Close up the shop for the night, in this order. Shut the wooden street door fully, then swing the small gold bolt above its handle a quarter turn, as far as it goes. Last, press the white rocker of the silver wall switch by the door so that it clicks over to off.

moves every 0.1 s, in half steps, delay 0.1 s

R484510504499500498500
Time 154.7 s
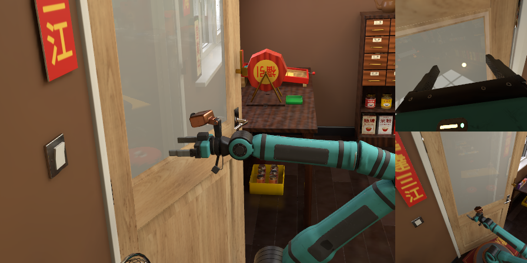C520 R468650629402505520480500402110

R499500503
R498502508500502500500
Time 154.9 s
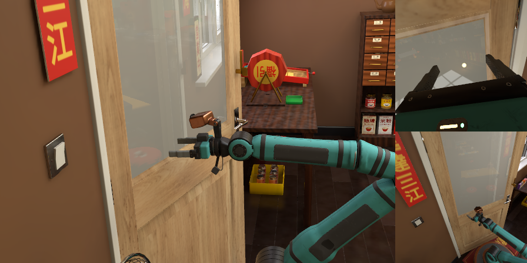C520 R469649628402505520480500402110

R497502515500504500500
R501500520500506500500
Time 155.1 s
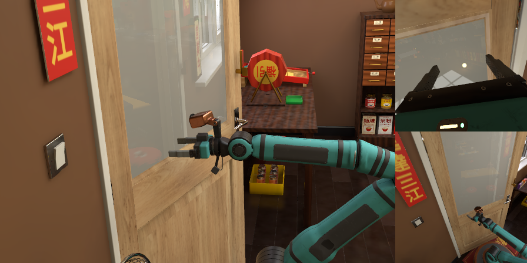C520 R469649629402505521479500402110

R505498527500508500500
R511496530501508502500
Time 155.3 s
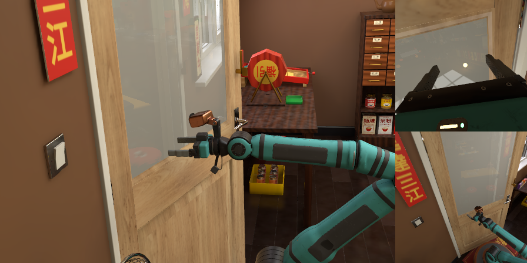C520 R469649631403505522478500403110

R516496535501510502500
R520496537501510502500
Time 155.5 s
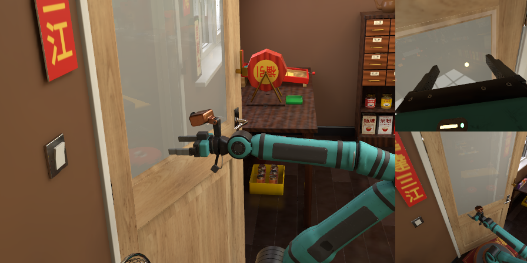C520 R470649634403504525475500403110

R520496542500510500500
R521496543500510500500
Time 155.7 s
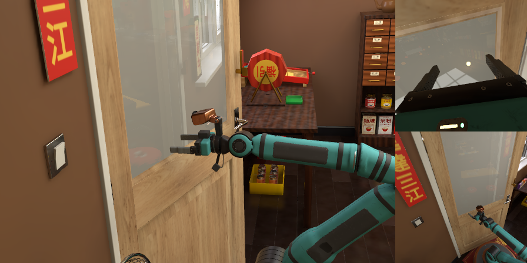C520 R472648636404504528472500404110

R524494549500510500500
R528492553501510502495
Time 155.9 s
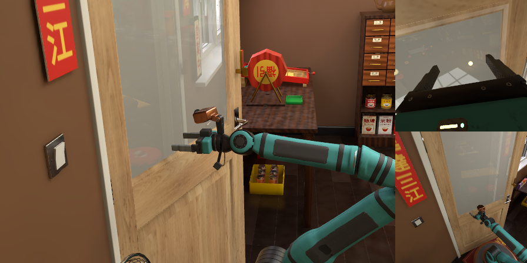C520 R474648640405504531469500405110

R533490557501510502500
R533486557502510504500
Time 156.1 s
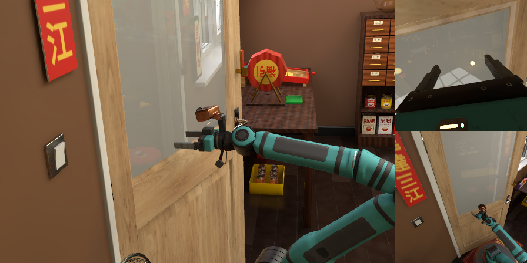C520 R476647644406504533467500406105

R532486556502512504496
R531488554
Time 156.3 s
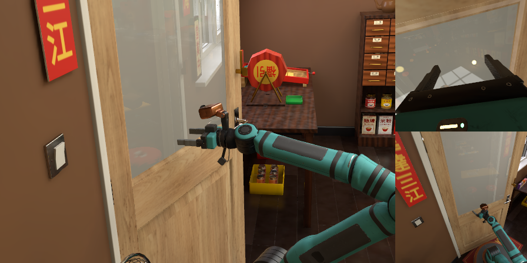C520 R479646649407503535465500407101

R530488552501510502500
R530490552503510501500
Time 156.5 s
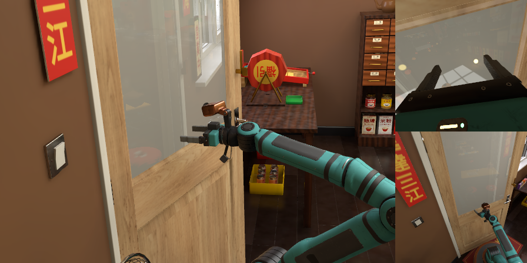C520 R482645653407503538462500407101

R530488552503508501494
R531490554500508500500
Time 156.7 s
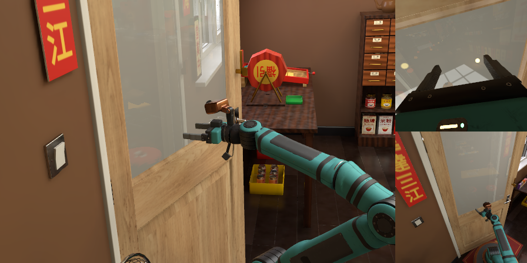C520 R484644656408502539461500408095

R532490556500506500500
R532490556500506500491
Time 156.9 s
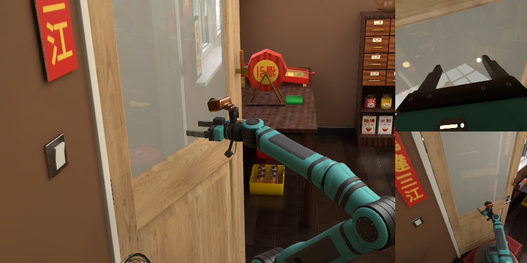C520 R487643661409502541459500409095

R535488558500506500500
R537488562500506500500
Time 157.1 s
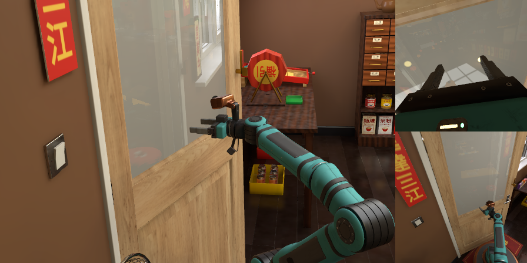C520 R490642665409502542458500409086

R542486566500506500500
R546486573500506500489
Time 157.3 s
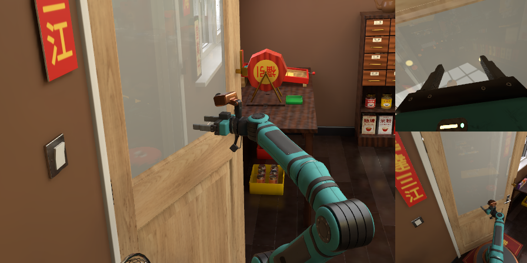C520 R494640669410502544456500410086

R552482586
R560482595500506500489
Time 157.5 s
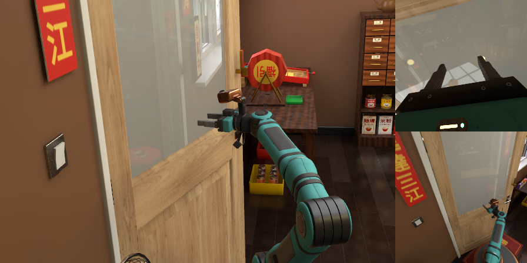C520 R497639674411502545455501411075

R567476609
R573476617498506501490
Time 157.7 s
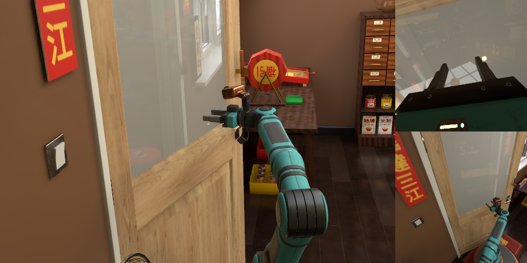C520 R503637683411501546454501411064

R577472624
R579472628498504501493
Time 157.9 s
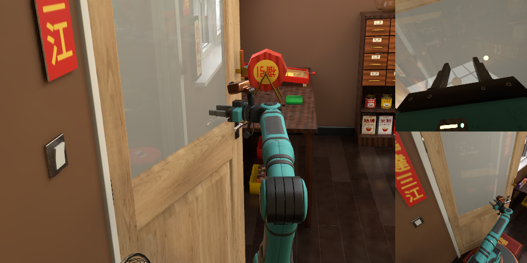C520 R509634692412501547453500412054

R580472630500504500500
R578474631500504500496
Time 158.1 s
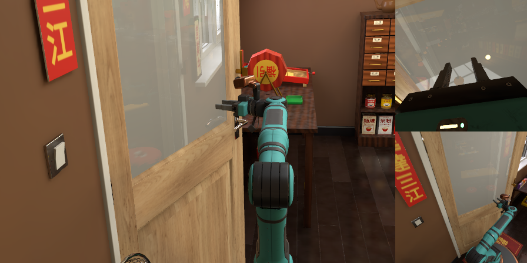C520 R515632702412501548452500412047

R578474631500504500500
R576472632500504500500
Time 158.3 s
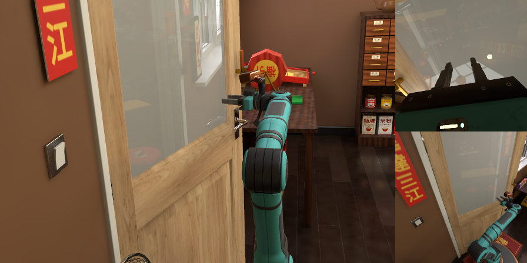C520 R522629711413501549451500413043

R576472630500504500500
R574472631501504502500
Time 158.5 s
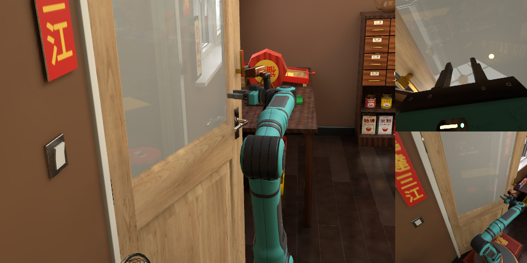C520 R528627721413501550450500413043

R571472630501504502500
R571472630
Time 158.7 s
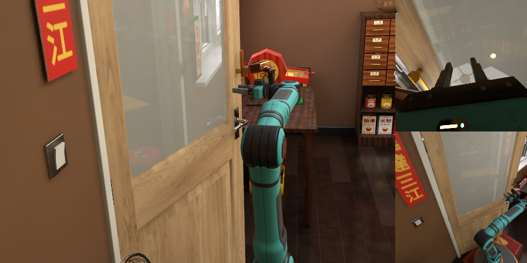C520 R534624731414501550450500414043

R569472626498504501500
R566472621
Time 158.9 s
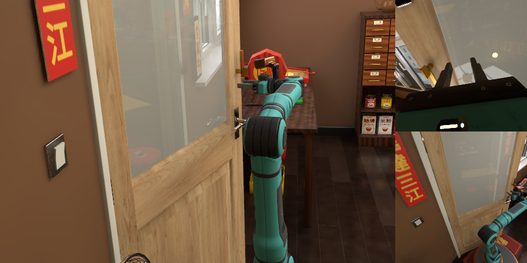C520 R540622741414501551449500414043

R560476609
R550480594
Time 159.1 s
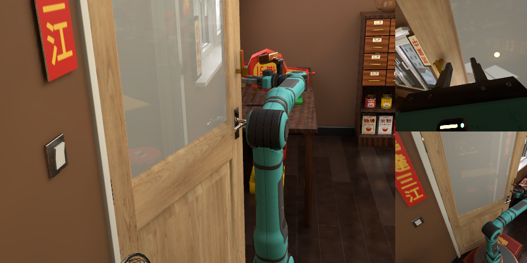C520 R545620751414501552448500414043

R537486571
R525490552
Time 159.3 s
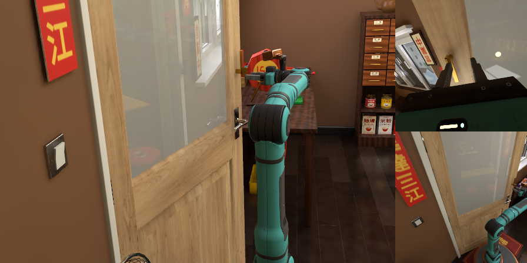C520 R549618757414501552448499414043

R514494531
hold
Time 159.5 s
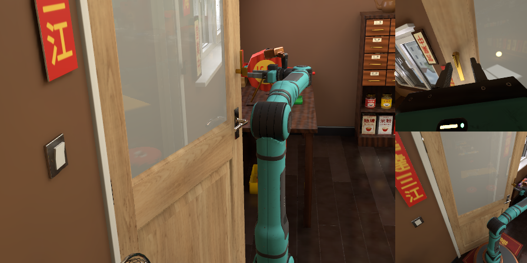C520 R550617760414501552448499414043

hold
hold
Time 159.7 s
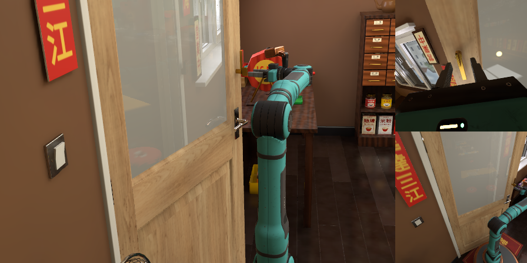C520 R551617761414501552448500414043

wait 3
R496502497
R494502497
hold
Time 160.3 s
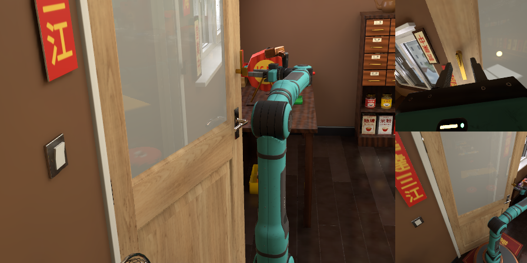C520 R551617761415501552448499415043

hold
hold
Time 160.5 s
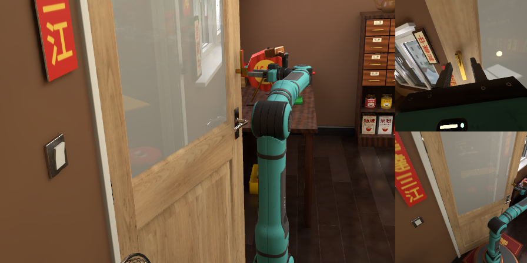C520 R550617761415501552448499415043

hold
R487500509
R475498520503500501500
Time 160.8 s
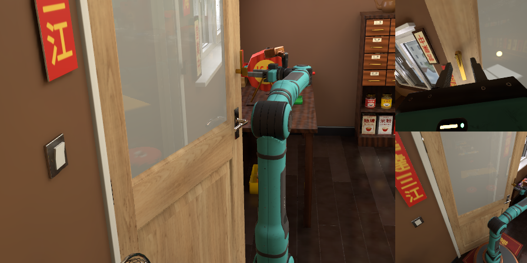C520 R550617761415501552448499415043

R458496536
R448494543
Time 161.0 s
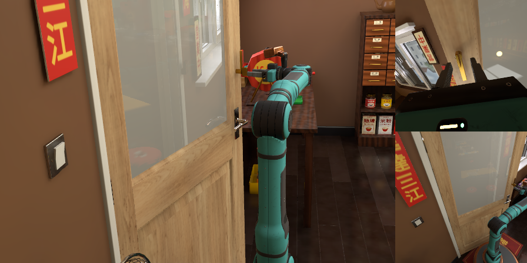C520 R549617763415501552448500415043

R443494542
R444496536
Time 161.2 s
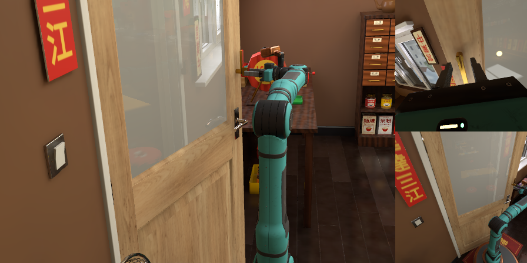C520 R545617767415500552448500415043

R450500529
R454502524
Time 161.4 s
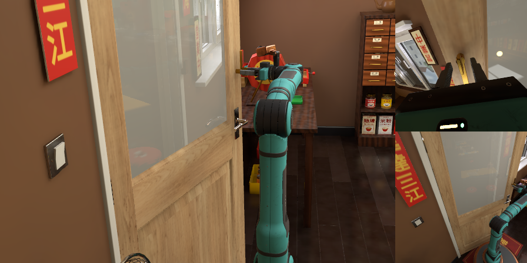C520 R540616769414500552448500414043

R459502522
R458502520500498500500
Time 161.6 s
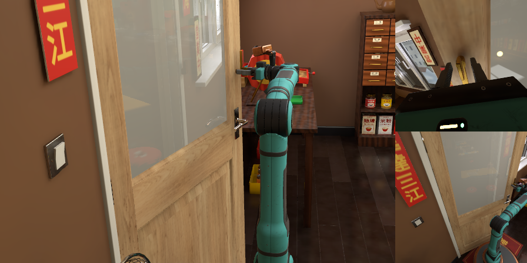C520 R537616772415500552448500415043

R451500524500494500500
R435500532500490500500
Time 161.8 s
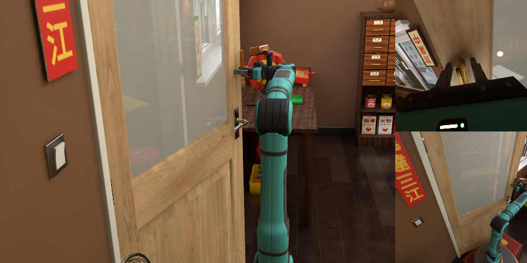C520 R534616773414500552448500414043

R412500544500488500500
R394502552500486500500
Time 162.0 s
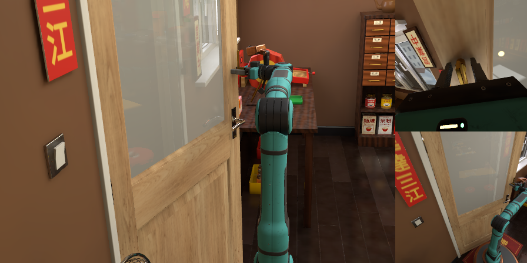C520 R531616775413500550450500413043

R377502558500482500500
R368502559500482500500
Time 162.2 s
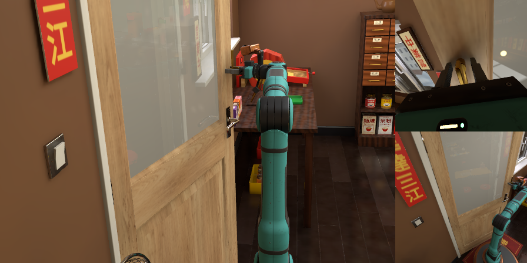C520 R521616780411500546454500411043

R361502558500480500500
R359502554500480500500
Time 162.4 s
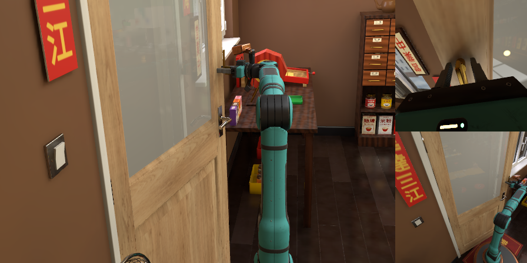C520 R511616785409501541459500409043

R364502547501482502500
R373502542501482502500
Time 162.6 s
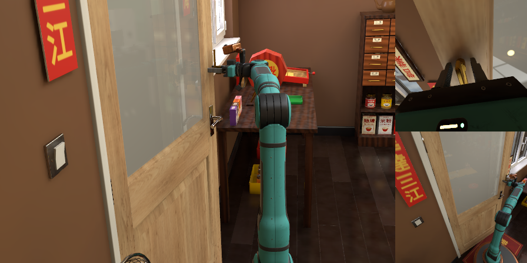C520 R500616790407501536464500407043

R386502533501486502500
R400502528500486500500
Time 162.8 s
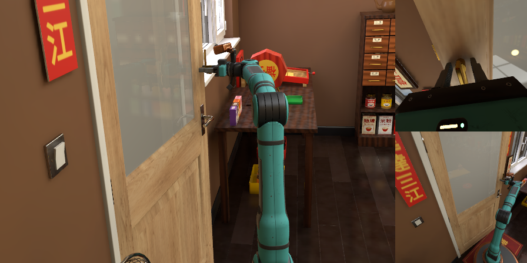C520 R490616793405500532468500405043

R414500521500488500500
R426500519500490500500
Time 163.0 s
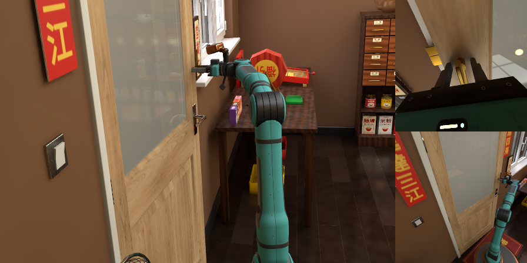C520 R484616795404500529471500404043

R437500513500492500500
R447502510500494500500
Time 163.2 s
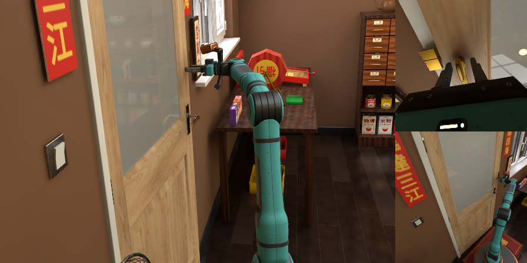C520 R477616797403500526474500403043

R454502506501494502500
R461502507
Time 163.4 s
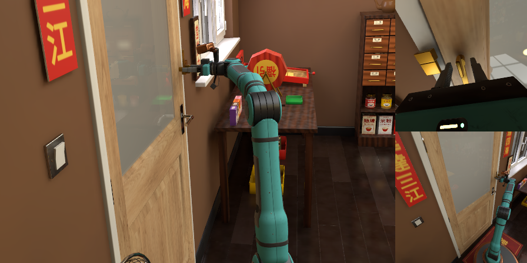C520 R473616798403500524476500403043

R465504507500496500500
R469502505500496500500
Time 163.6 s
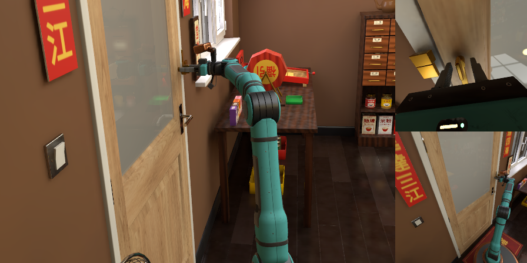C520 R470616799403500523477500403043

R472500503
R472500503500496500500
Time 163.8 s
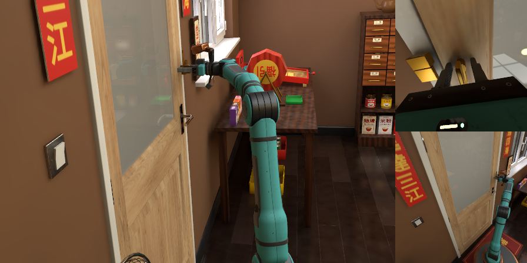C520 R468616799402500522478500402043

R471500502
R468500503
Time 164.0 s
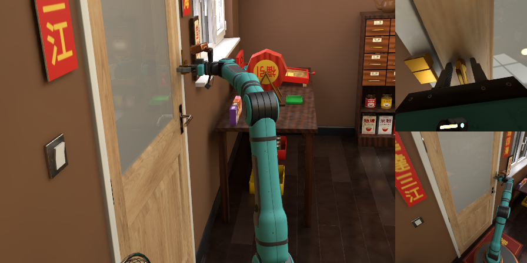C520 R468616800402500521479500402042

R463500504
R459500504
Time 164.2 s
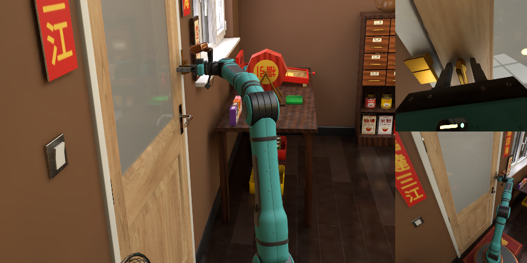C520 R467616800402500521479499402042

R461500503
R461500503
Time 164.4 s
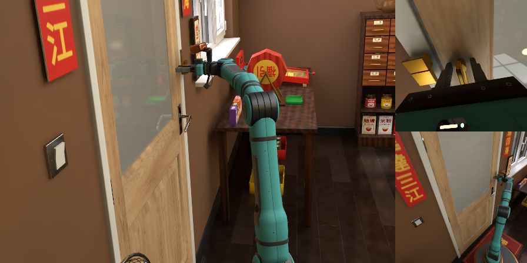C520 R466616800402500521479499402042

R461500503
R471500502
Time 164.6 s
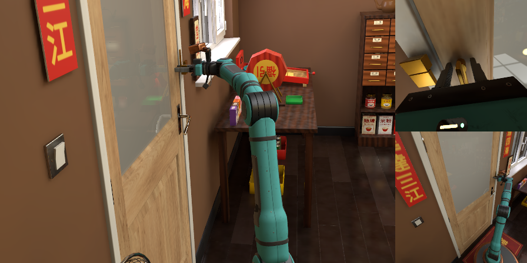C520 R463616800402500520480500402043

hold
R479500502
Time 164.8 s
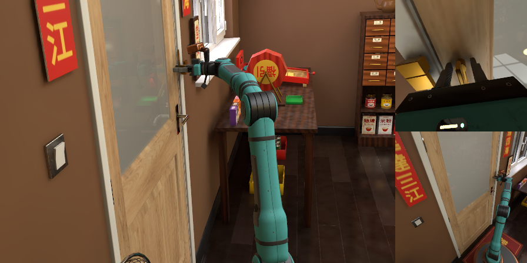C520 R463616800402500520480500402042

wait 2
R499504498
R520506494
R540506490
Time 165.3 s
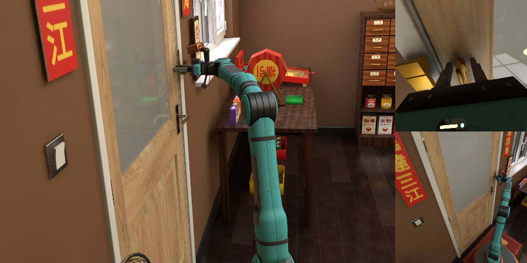C520 R463616800402500520480500402042

R556506486
R555502489
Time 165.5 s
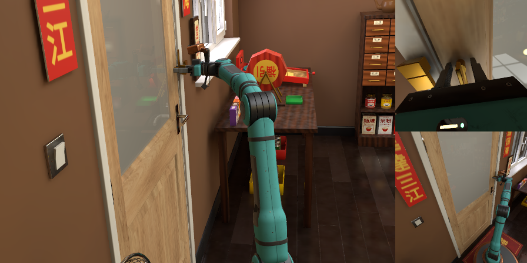C520 R466617800402500520480500402043

R542502494
R522502495
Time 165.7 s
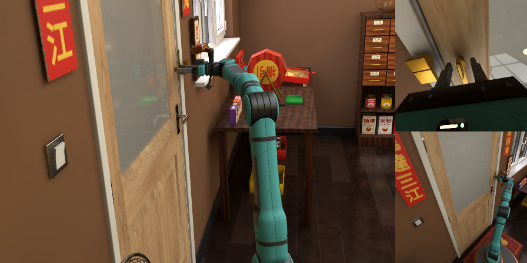C520 R471617799402500520480500402043

hold
hold
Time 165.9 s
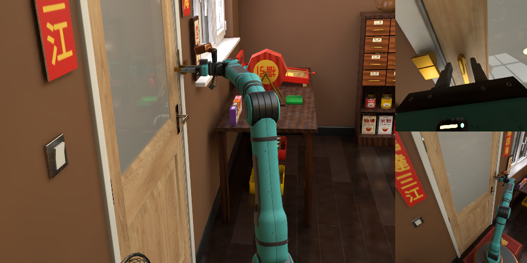C520 R473617799402500520480500402043

R494502497500498500460
R494502497500498500460
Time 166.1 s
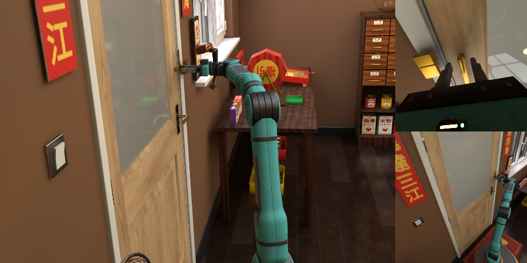C520 R473617799402500520480500402043

R495502498500500500465
hold
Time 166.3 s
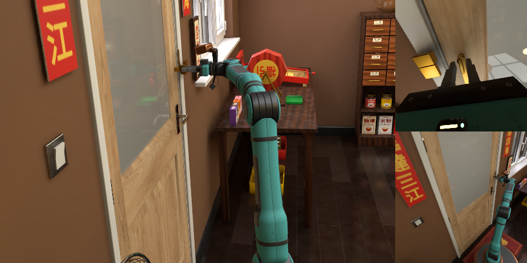C520 R473617799402500520480500402007

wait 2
R497500499497500499500
R497500499481500503500
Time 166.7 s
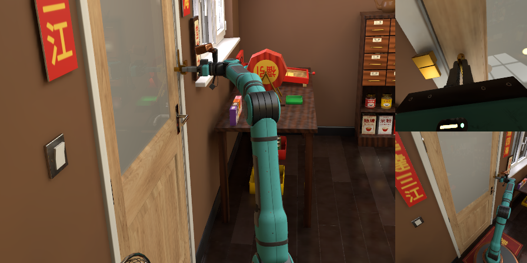C520 R473617798402500520480499402008

R497500499459500508500
R497500499426500514500
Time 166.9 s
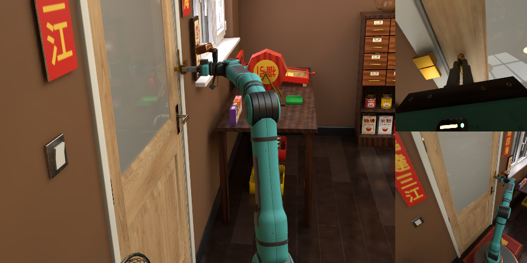C520 R473617798402500520480492402008

R497500499399500519500
R497500499379500523500
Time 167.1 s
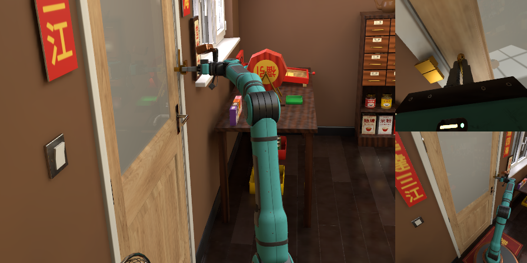C520 R473617799402500520481468407008

R496500497369500526500
R496500497365500526500
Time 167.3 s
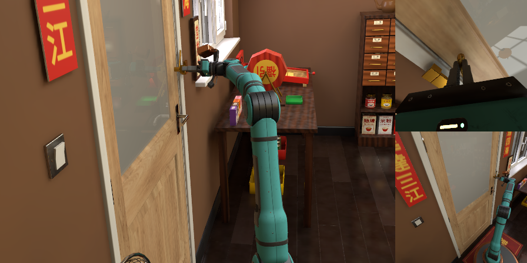C520 R473617799402500520485437424008

R496500497369500526500
R496500497381500522500
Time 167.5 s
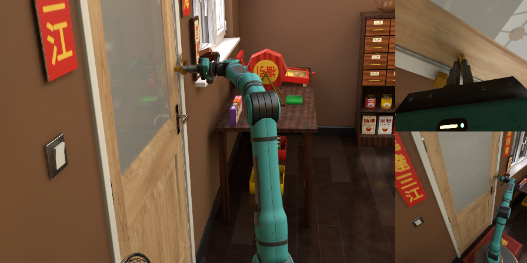C520 R473617799402500520490413451008

R497500499398500520500
R497500499422500514500
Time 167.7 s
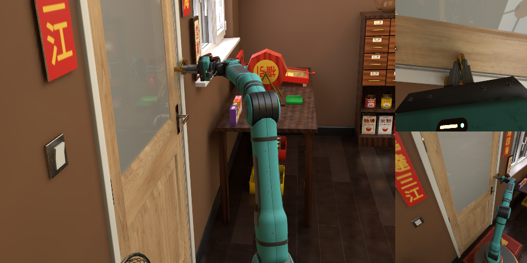C520 R473617799402500520496402480008

R497500499445500511500
R496500497467500506500
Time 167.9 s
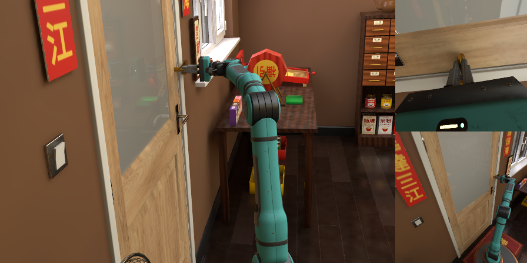C520 R473617799402500520499400498008

hold
hold
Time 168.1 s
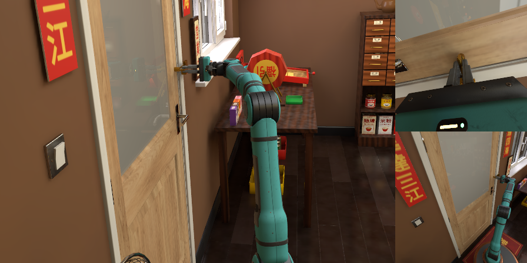C520 R473617799402500520500400502008

hold
hold
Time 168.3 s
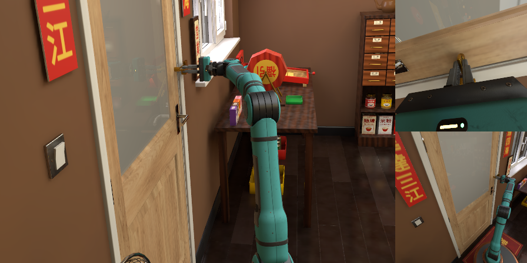C520 R473617799402500520500400503008

R496500497496500500525
hold
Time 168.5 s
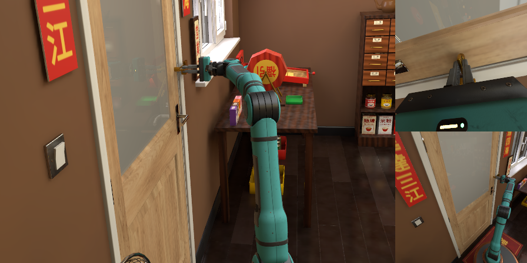C520 R473617799402500520501400503018

hold
hold
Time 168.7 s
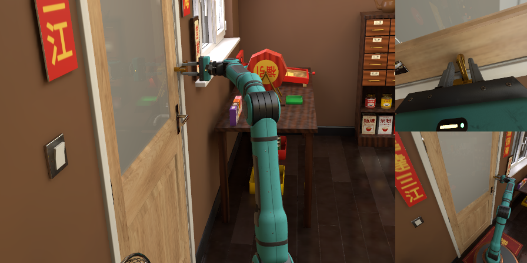C520 R473617798402500520501400504033

R499502498498500501500
R512502496
R526502489
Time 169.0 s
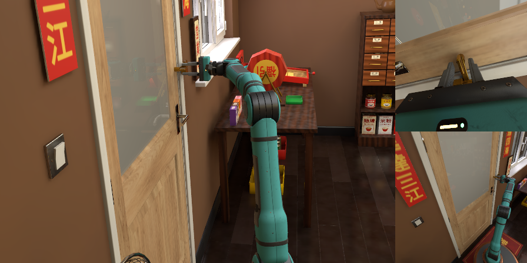C520 R473617798402500520501400505033

R538502469
R538500444497500499500
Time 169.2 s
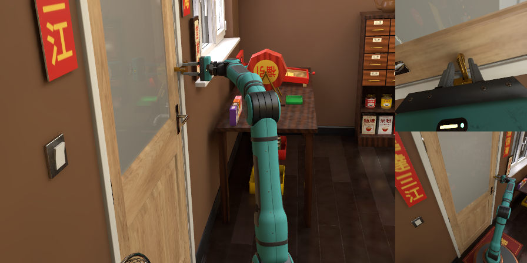C520 R476617798402500520501400505033

R526498412
R510496386
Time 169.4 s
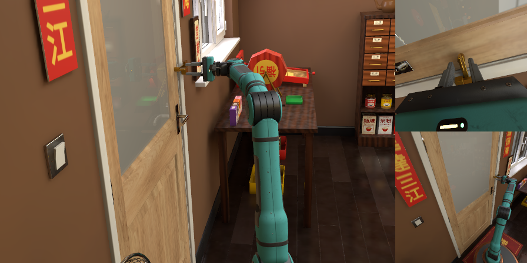C520 R479617794402500520501400506033

R494496365497500499500
R484494355
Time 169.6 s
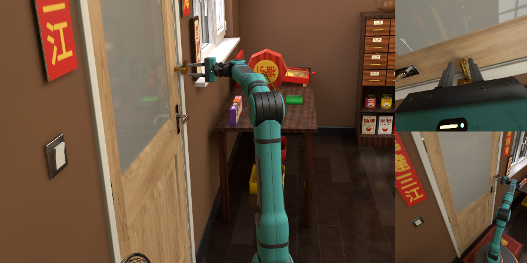C520 R480616785402500520501400506033

R474494349
R469494347
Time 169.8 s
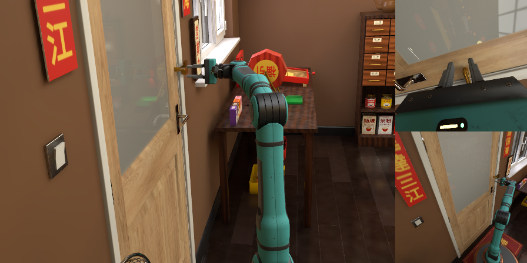C520 R479616773402500520501400507033

R466496346504500498500
R466496346
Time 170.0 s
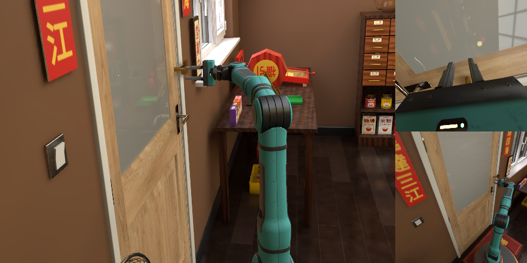C520 R476615761402500520501400507033

R466494346506498499500
R468494345
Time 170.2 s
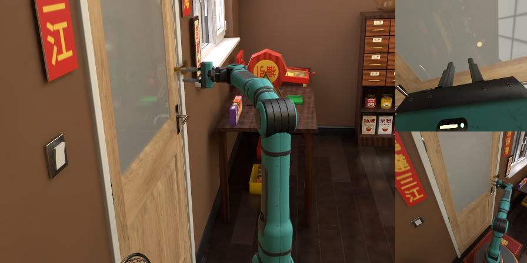C520 R474614750402500520501400506033

R466494346506498499500
R468494345507500501500
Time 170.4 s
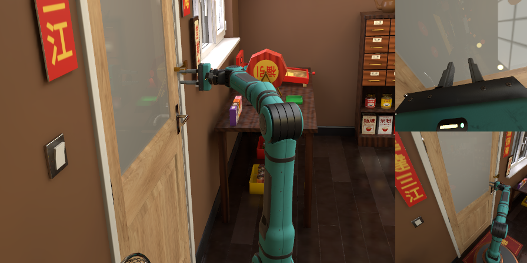C520 R472614741402500520501400505033

R467494348509500500500
R466494346510500502500
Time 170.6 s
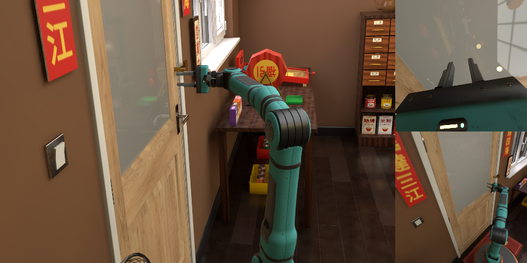C520 R469613726402499520502400503033

R466494346510500502500
R466492346510500502500
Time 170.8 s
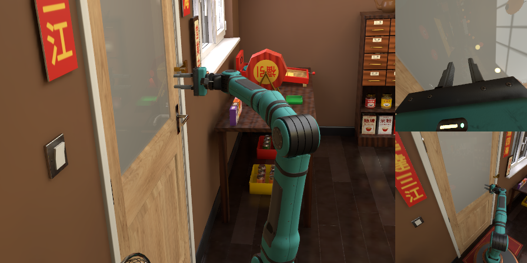C520 R466612714402498520502400500033

R469492347509500504500
R469494347509500504500
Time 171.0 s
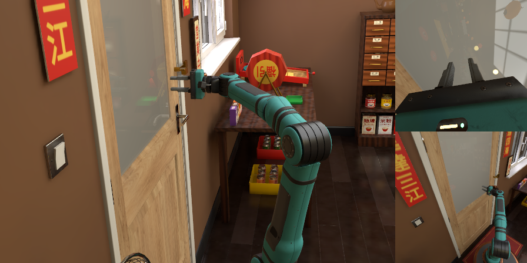C520 R464611702402497520503400497033

R469494347508500507500
R468492350508500507500
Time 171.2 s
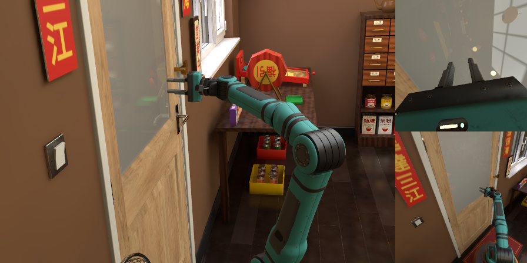C520 R461611690402495520504400495033

R470494358506498506500
R473494367504498507500
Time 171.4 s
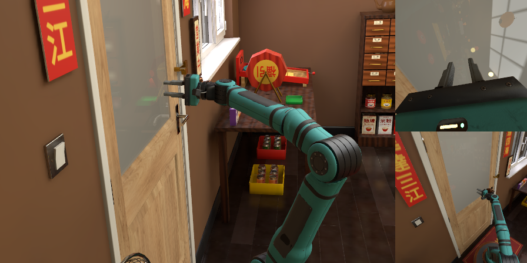C520 R459610681402493520506400493033

R475494380504498507500
R475494389501500506500
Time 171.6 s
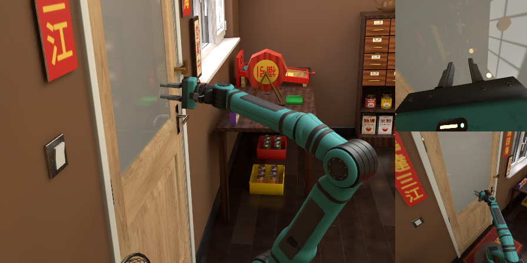C520 R457609668403490520508401492033

R477496397499500507500
R478496403
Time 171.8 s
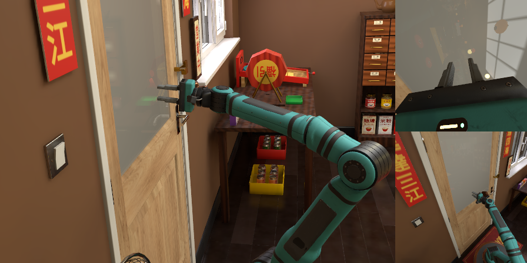C520 R455609659403488520510401491033

R479496409497498506500
R480498411496498505500
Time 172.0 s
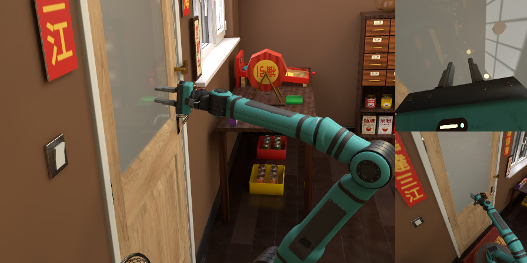C520 R454608651403487520512401491033

R479498414494498506500
R478498416
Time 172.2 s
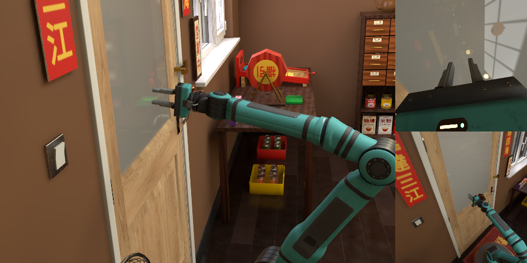C520 R452607644403485520513401493033

R479500418495496503500
R479500418494496501500
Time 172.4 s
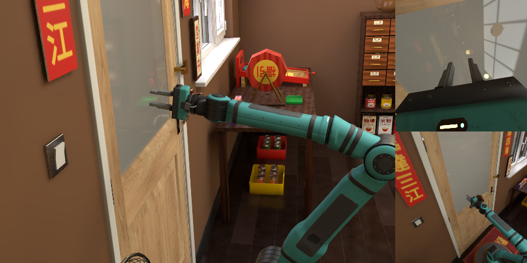C520 R451607639403485521514401494033

R479502418492496502500
R477502417492498502500
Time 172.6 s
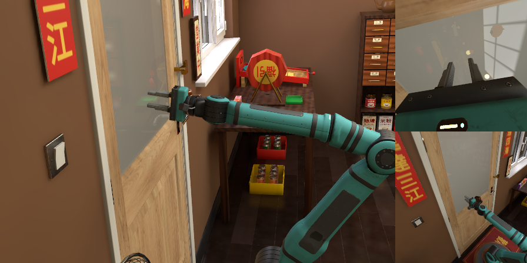C520 R450606631403485520515401496033

R477504417493498499497
R476502413495498498500
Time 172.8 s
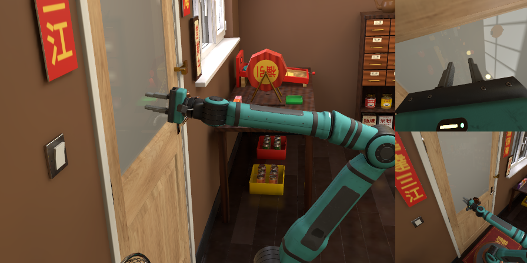C520 R448606625403485520515401498033

R477502410494498497500
R475500407494498497494
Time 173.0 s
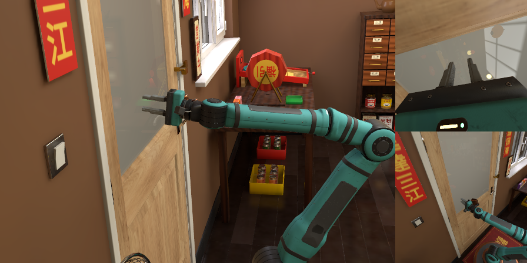C520 R447606618403485520515401500030

R475500402494498494500
R475498398494498494490
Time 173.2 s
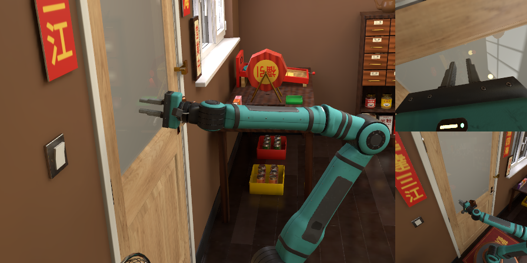C520 R445606611403487521514401502024

R472500388496498493500
R471498377498498492494
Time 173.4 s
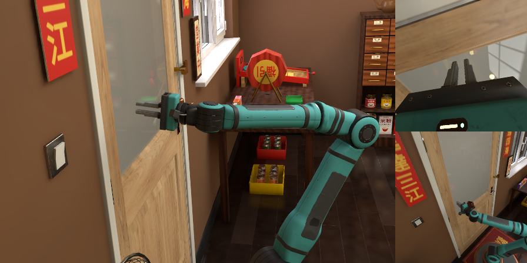C520 R443606603403489521512401503014

R468498367500498491500
R468498359502498490493
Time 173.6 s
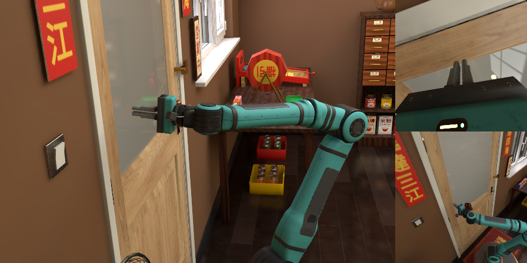C520 R441605593403491521510401504007

R466498350502498490500
R464496347502498492500
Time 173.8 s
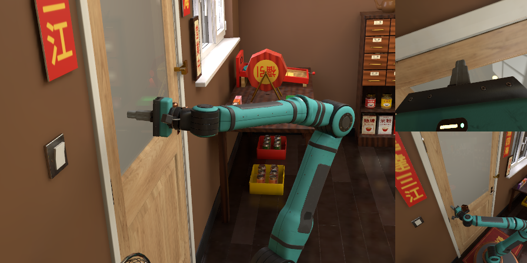C520 R439605582402494520507400504000

R463496345502498492500
R463496345503500494500
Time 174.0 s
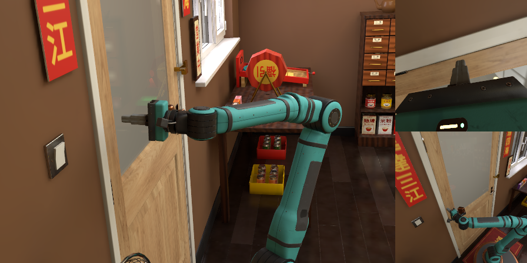C520 R437604570402496520505400503000

R463496345504500495500
R466498346504500495500
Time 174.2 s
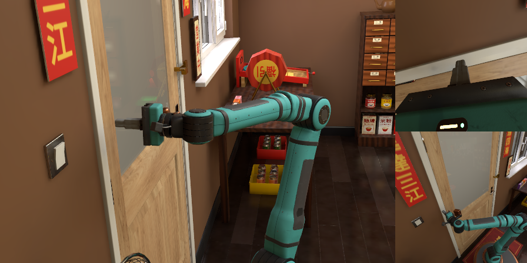C520 R434604559402498520503400502000

R464496347
R467496348503498496500
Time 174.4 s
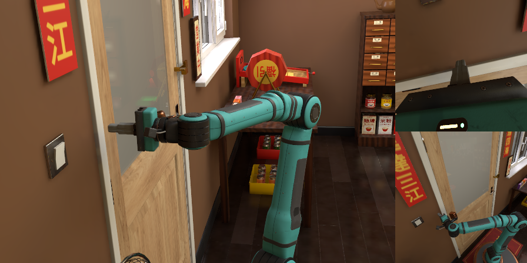C520 R432603549402498520502400501000

R466496355
R469496365
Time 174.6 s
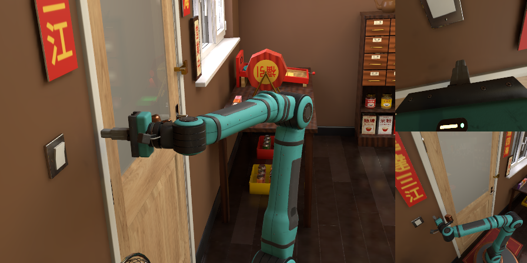C520 R429603535402500520501400501000

R473498381
R476498399
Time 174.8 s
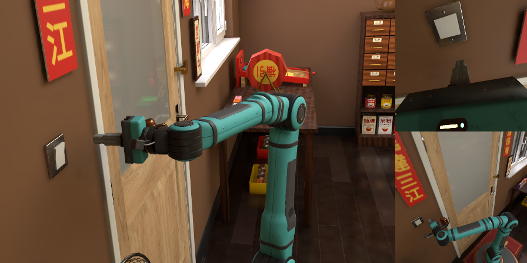C520 R427602524402500520500400500000

R481500422
R486500444
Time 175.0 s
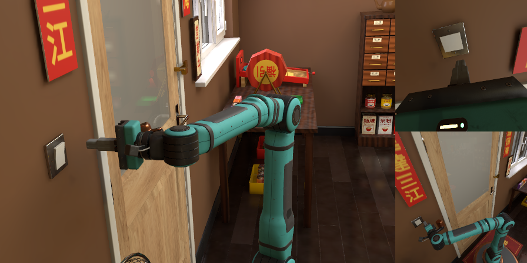C520 R425602516402500520500400500000

R490500464500500500500
hold
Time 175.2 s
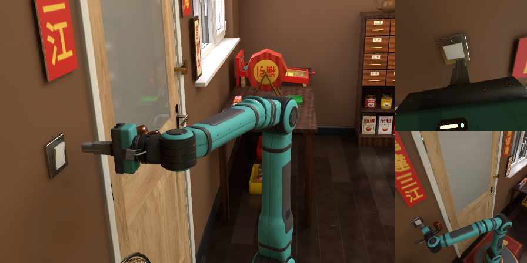C520 R424602511402500520500400500000

hold
hold
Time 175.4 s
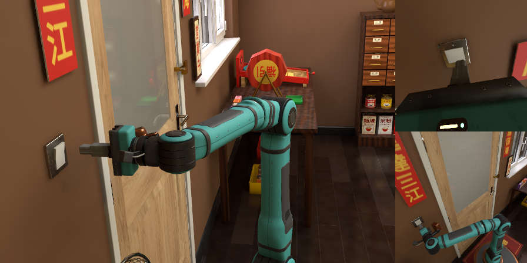C520 R424602510402500520500400500000

hold
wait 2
R498502505
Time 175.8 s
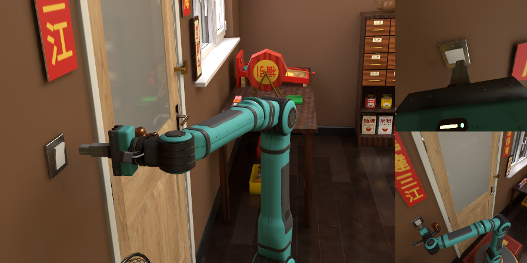C520 R424602509402500520500400500000

R498502508
hold
hold
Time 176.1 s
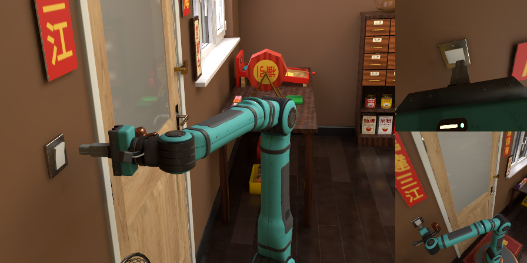C520 R424602510402500520500400500000

hold
R483502507
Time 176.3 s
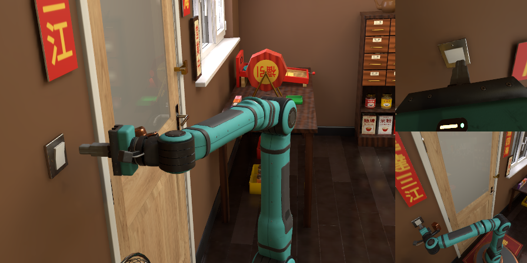C520 R424602510402500520500400500000

R466504509
R450504513
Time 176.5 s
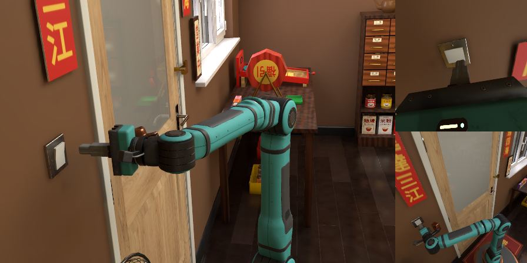C520 R423601510402500520500400500000

R444506514
R448504514
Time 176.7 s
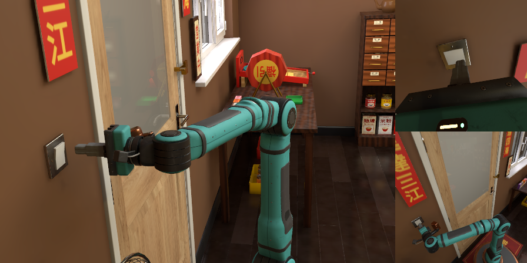C520 R419602511402500520500400500000

R455504513
R464502512
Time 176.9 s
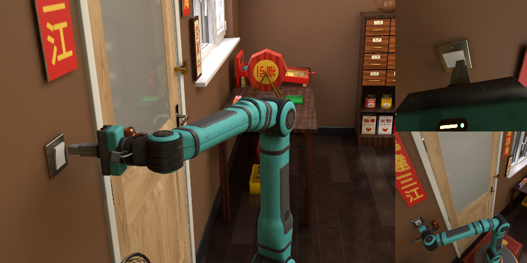C520 R415602512402500520500400500000

R471502509
R475502509
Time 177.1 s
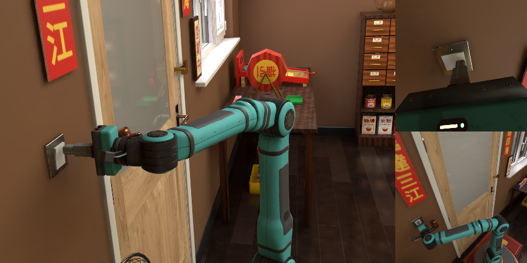C520 R412602513402500520500400500000

R479502507
hold
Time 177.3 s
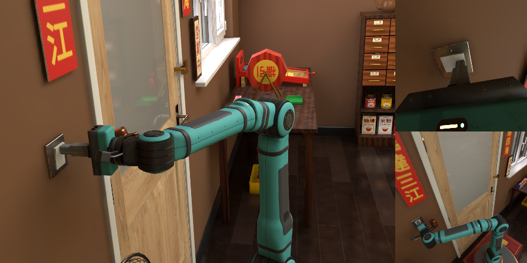C520 R411602513402500520500400500000

R488504504
hold
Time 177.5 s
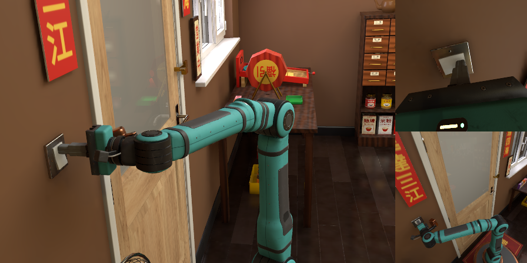C520 R410602513402500520500400500000

hold
R505504502
R521504498500500500533
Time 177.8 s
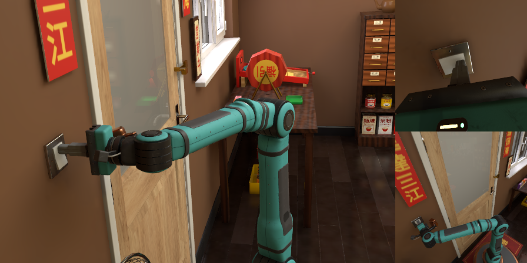C520 R410602513402500520500400500000

R548504493
R570502488500500500540
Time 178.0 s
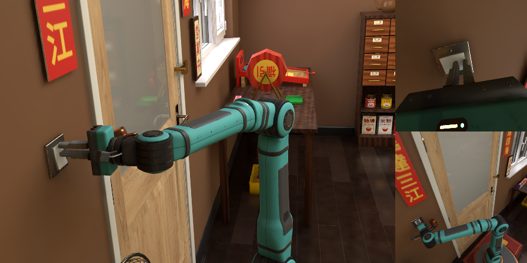C520 R412602513402500520500400500031

R587500485500500500540
R589500484500500500540
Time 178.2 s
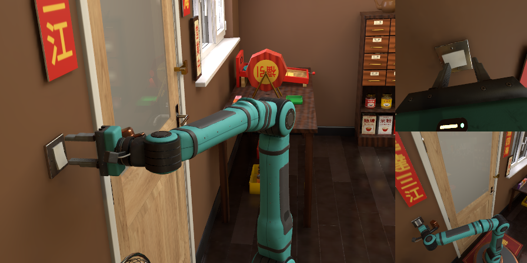C520 R419602511402500520500400500071

R577502487500500500539
R561502491
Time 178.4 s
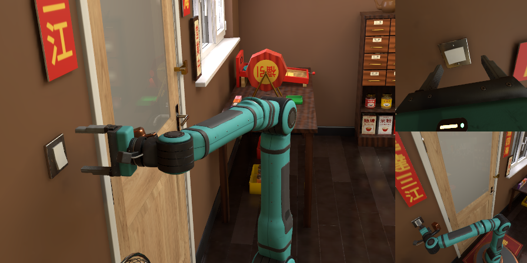C520 R426602510402500520500400500109

R537502496
hold
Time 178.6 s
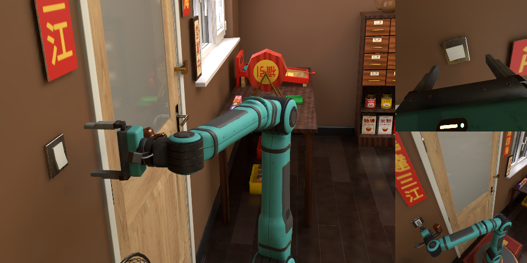C520 R430602509402500520500400500110

hold
hold
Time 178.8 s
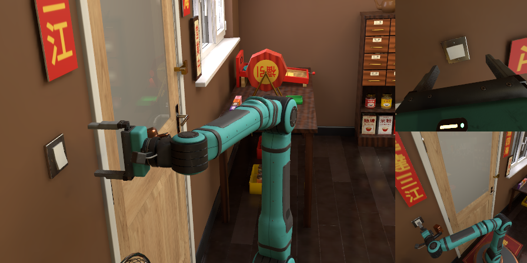C520 R431602509402500520500400500110

hold
hold
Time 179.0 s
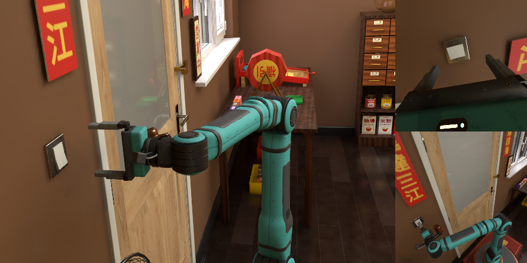C520 R431602509402500520500400500110

hold
hold
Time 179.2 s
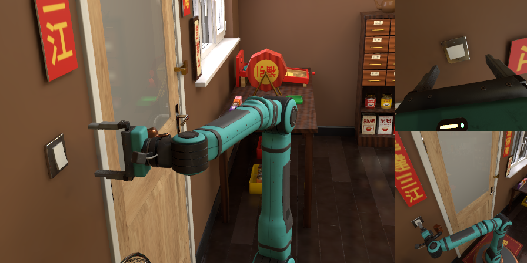C520 R431602509402500520500400500110

hold
hold
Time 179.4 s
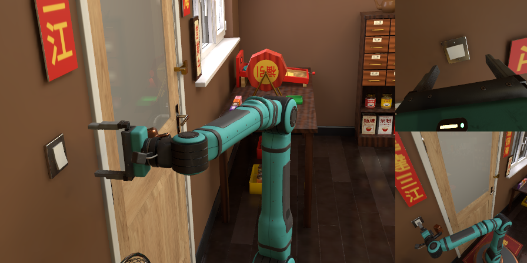C520 R431602509402500520500400500110

hold
hold
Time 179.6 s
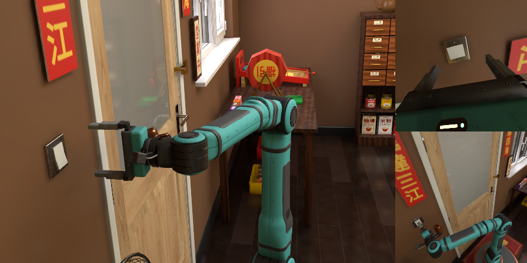C520 R431602509402500520500400500110

done
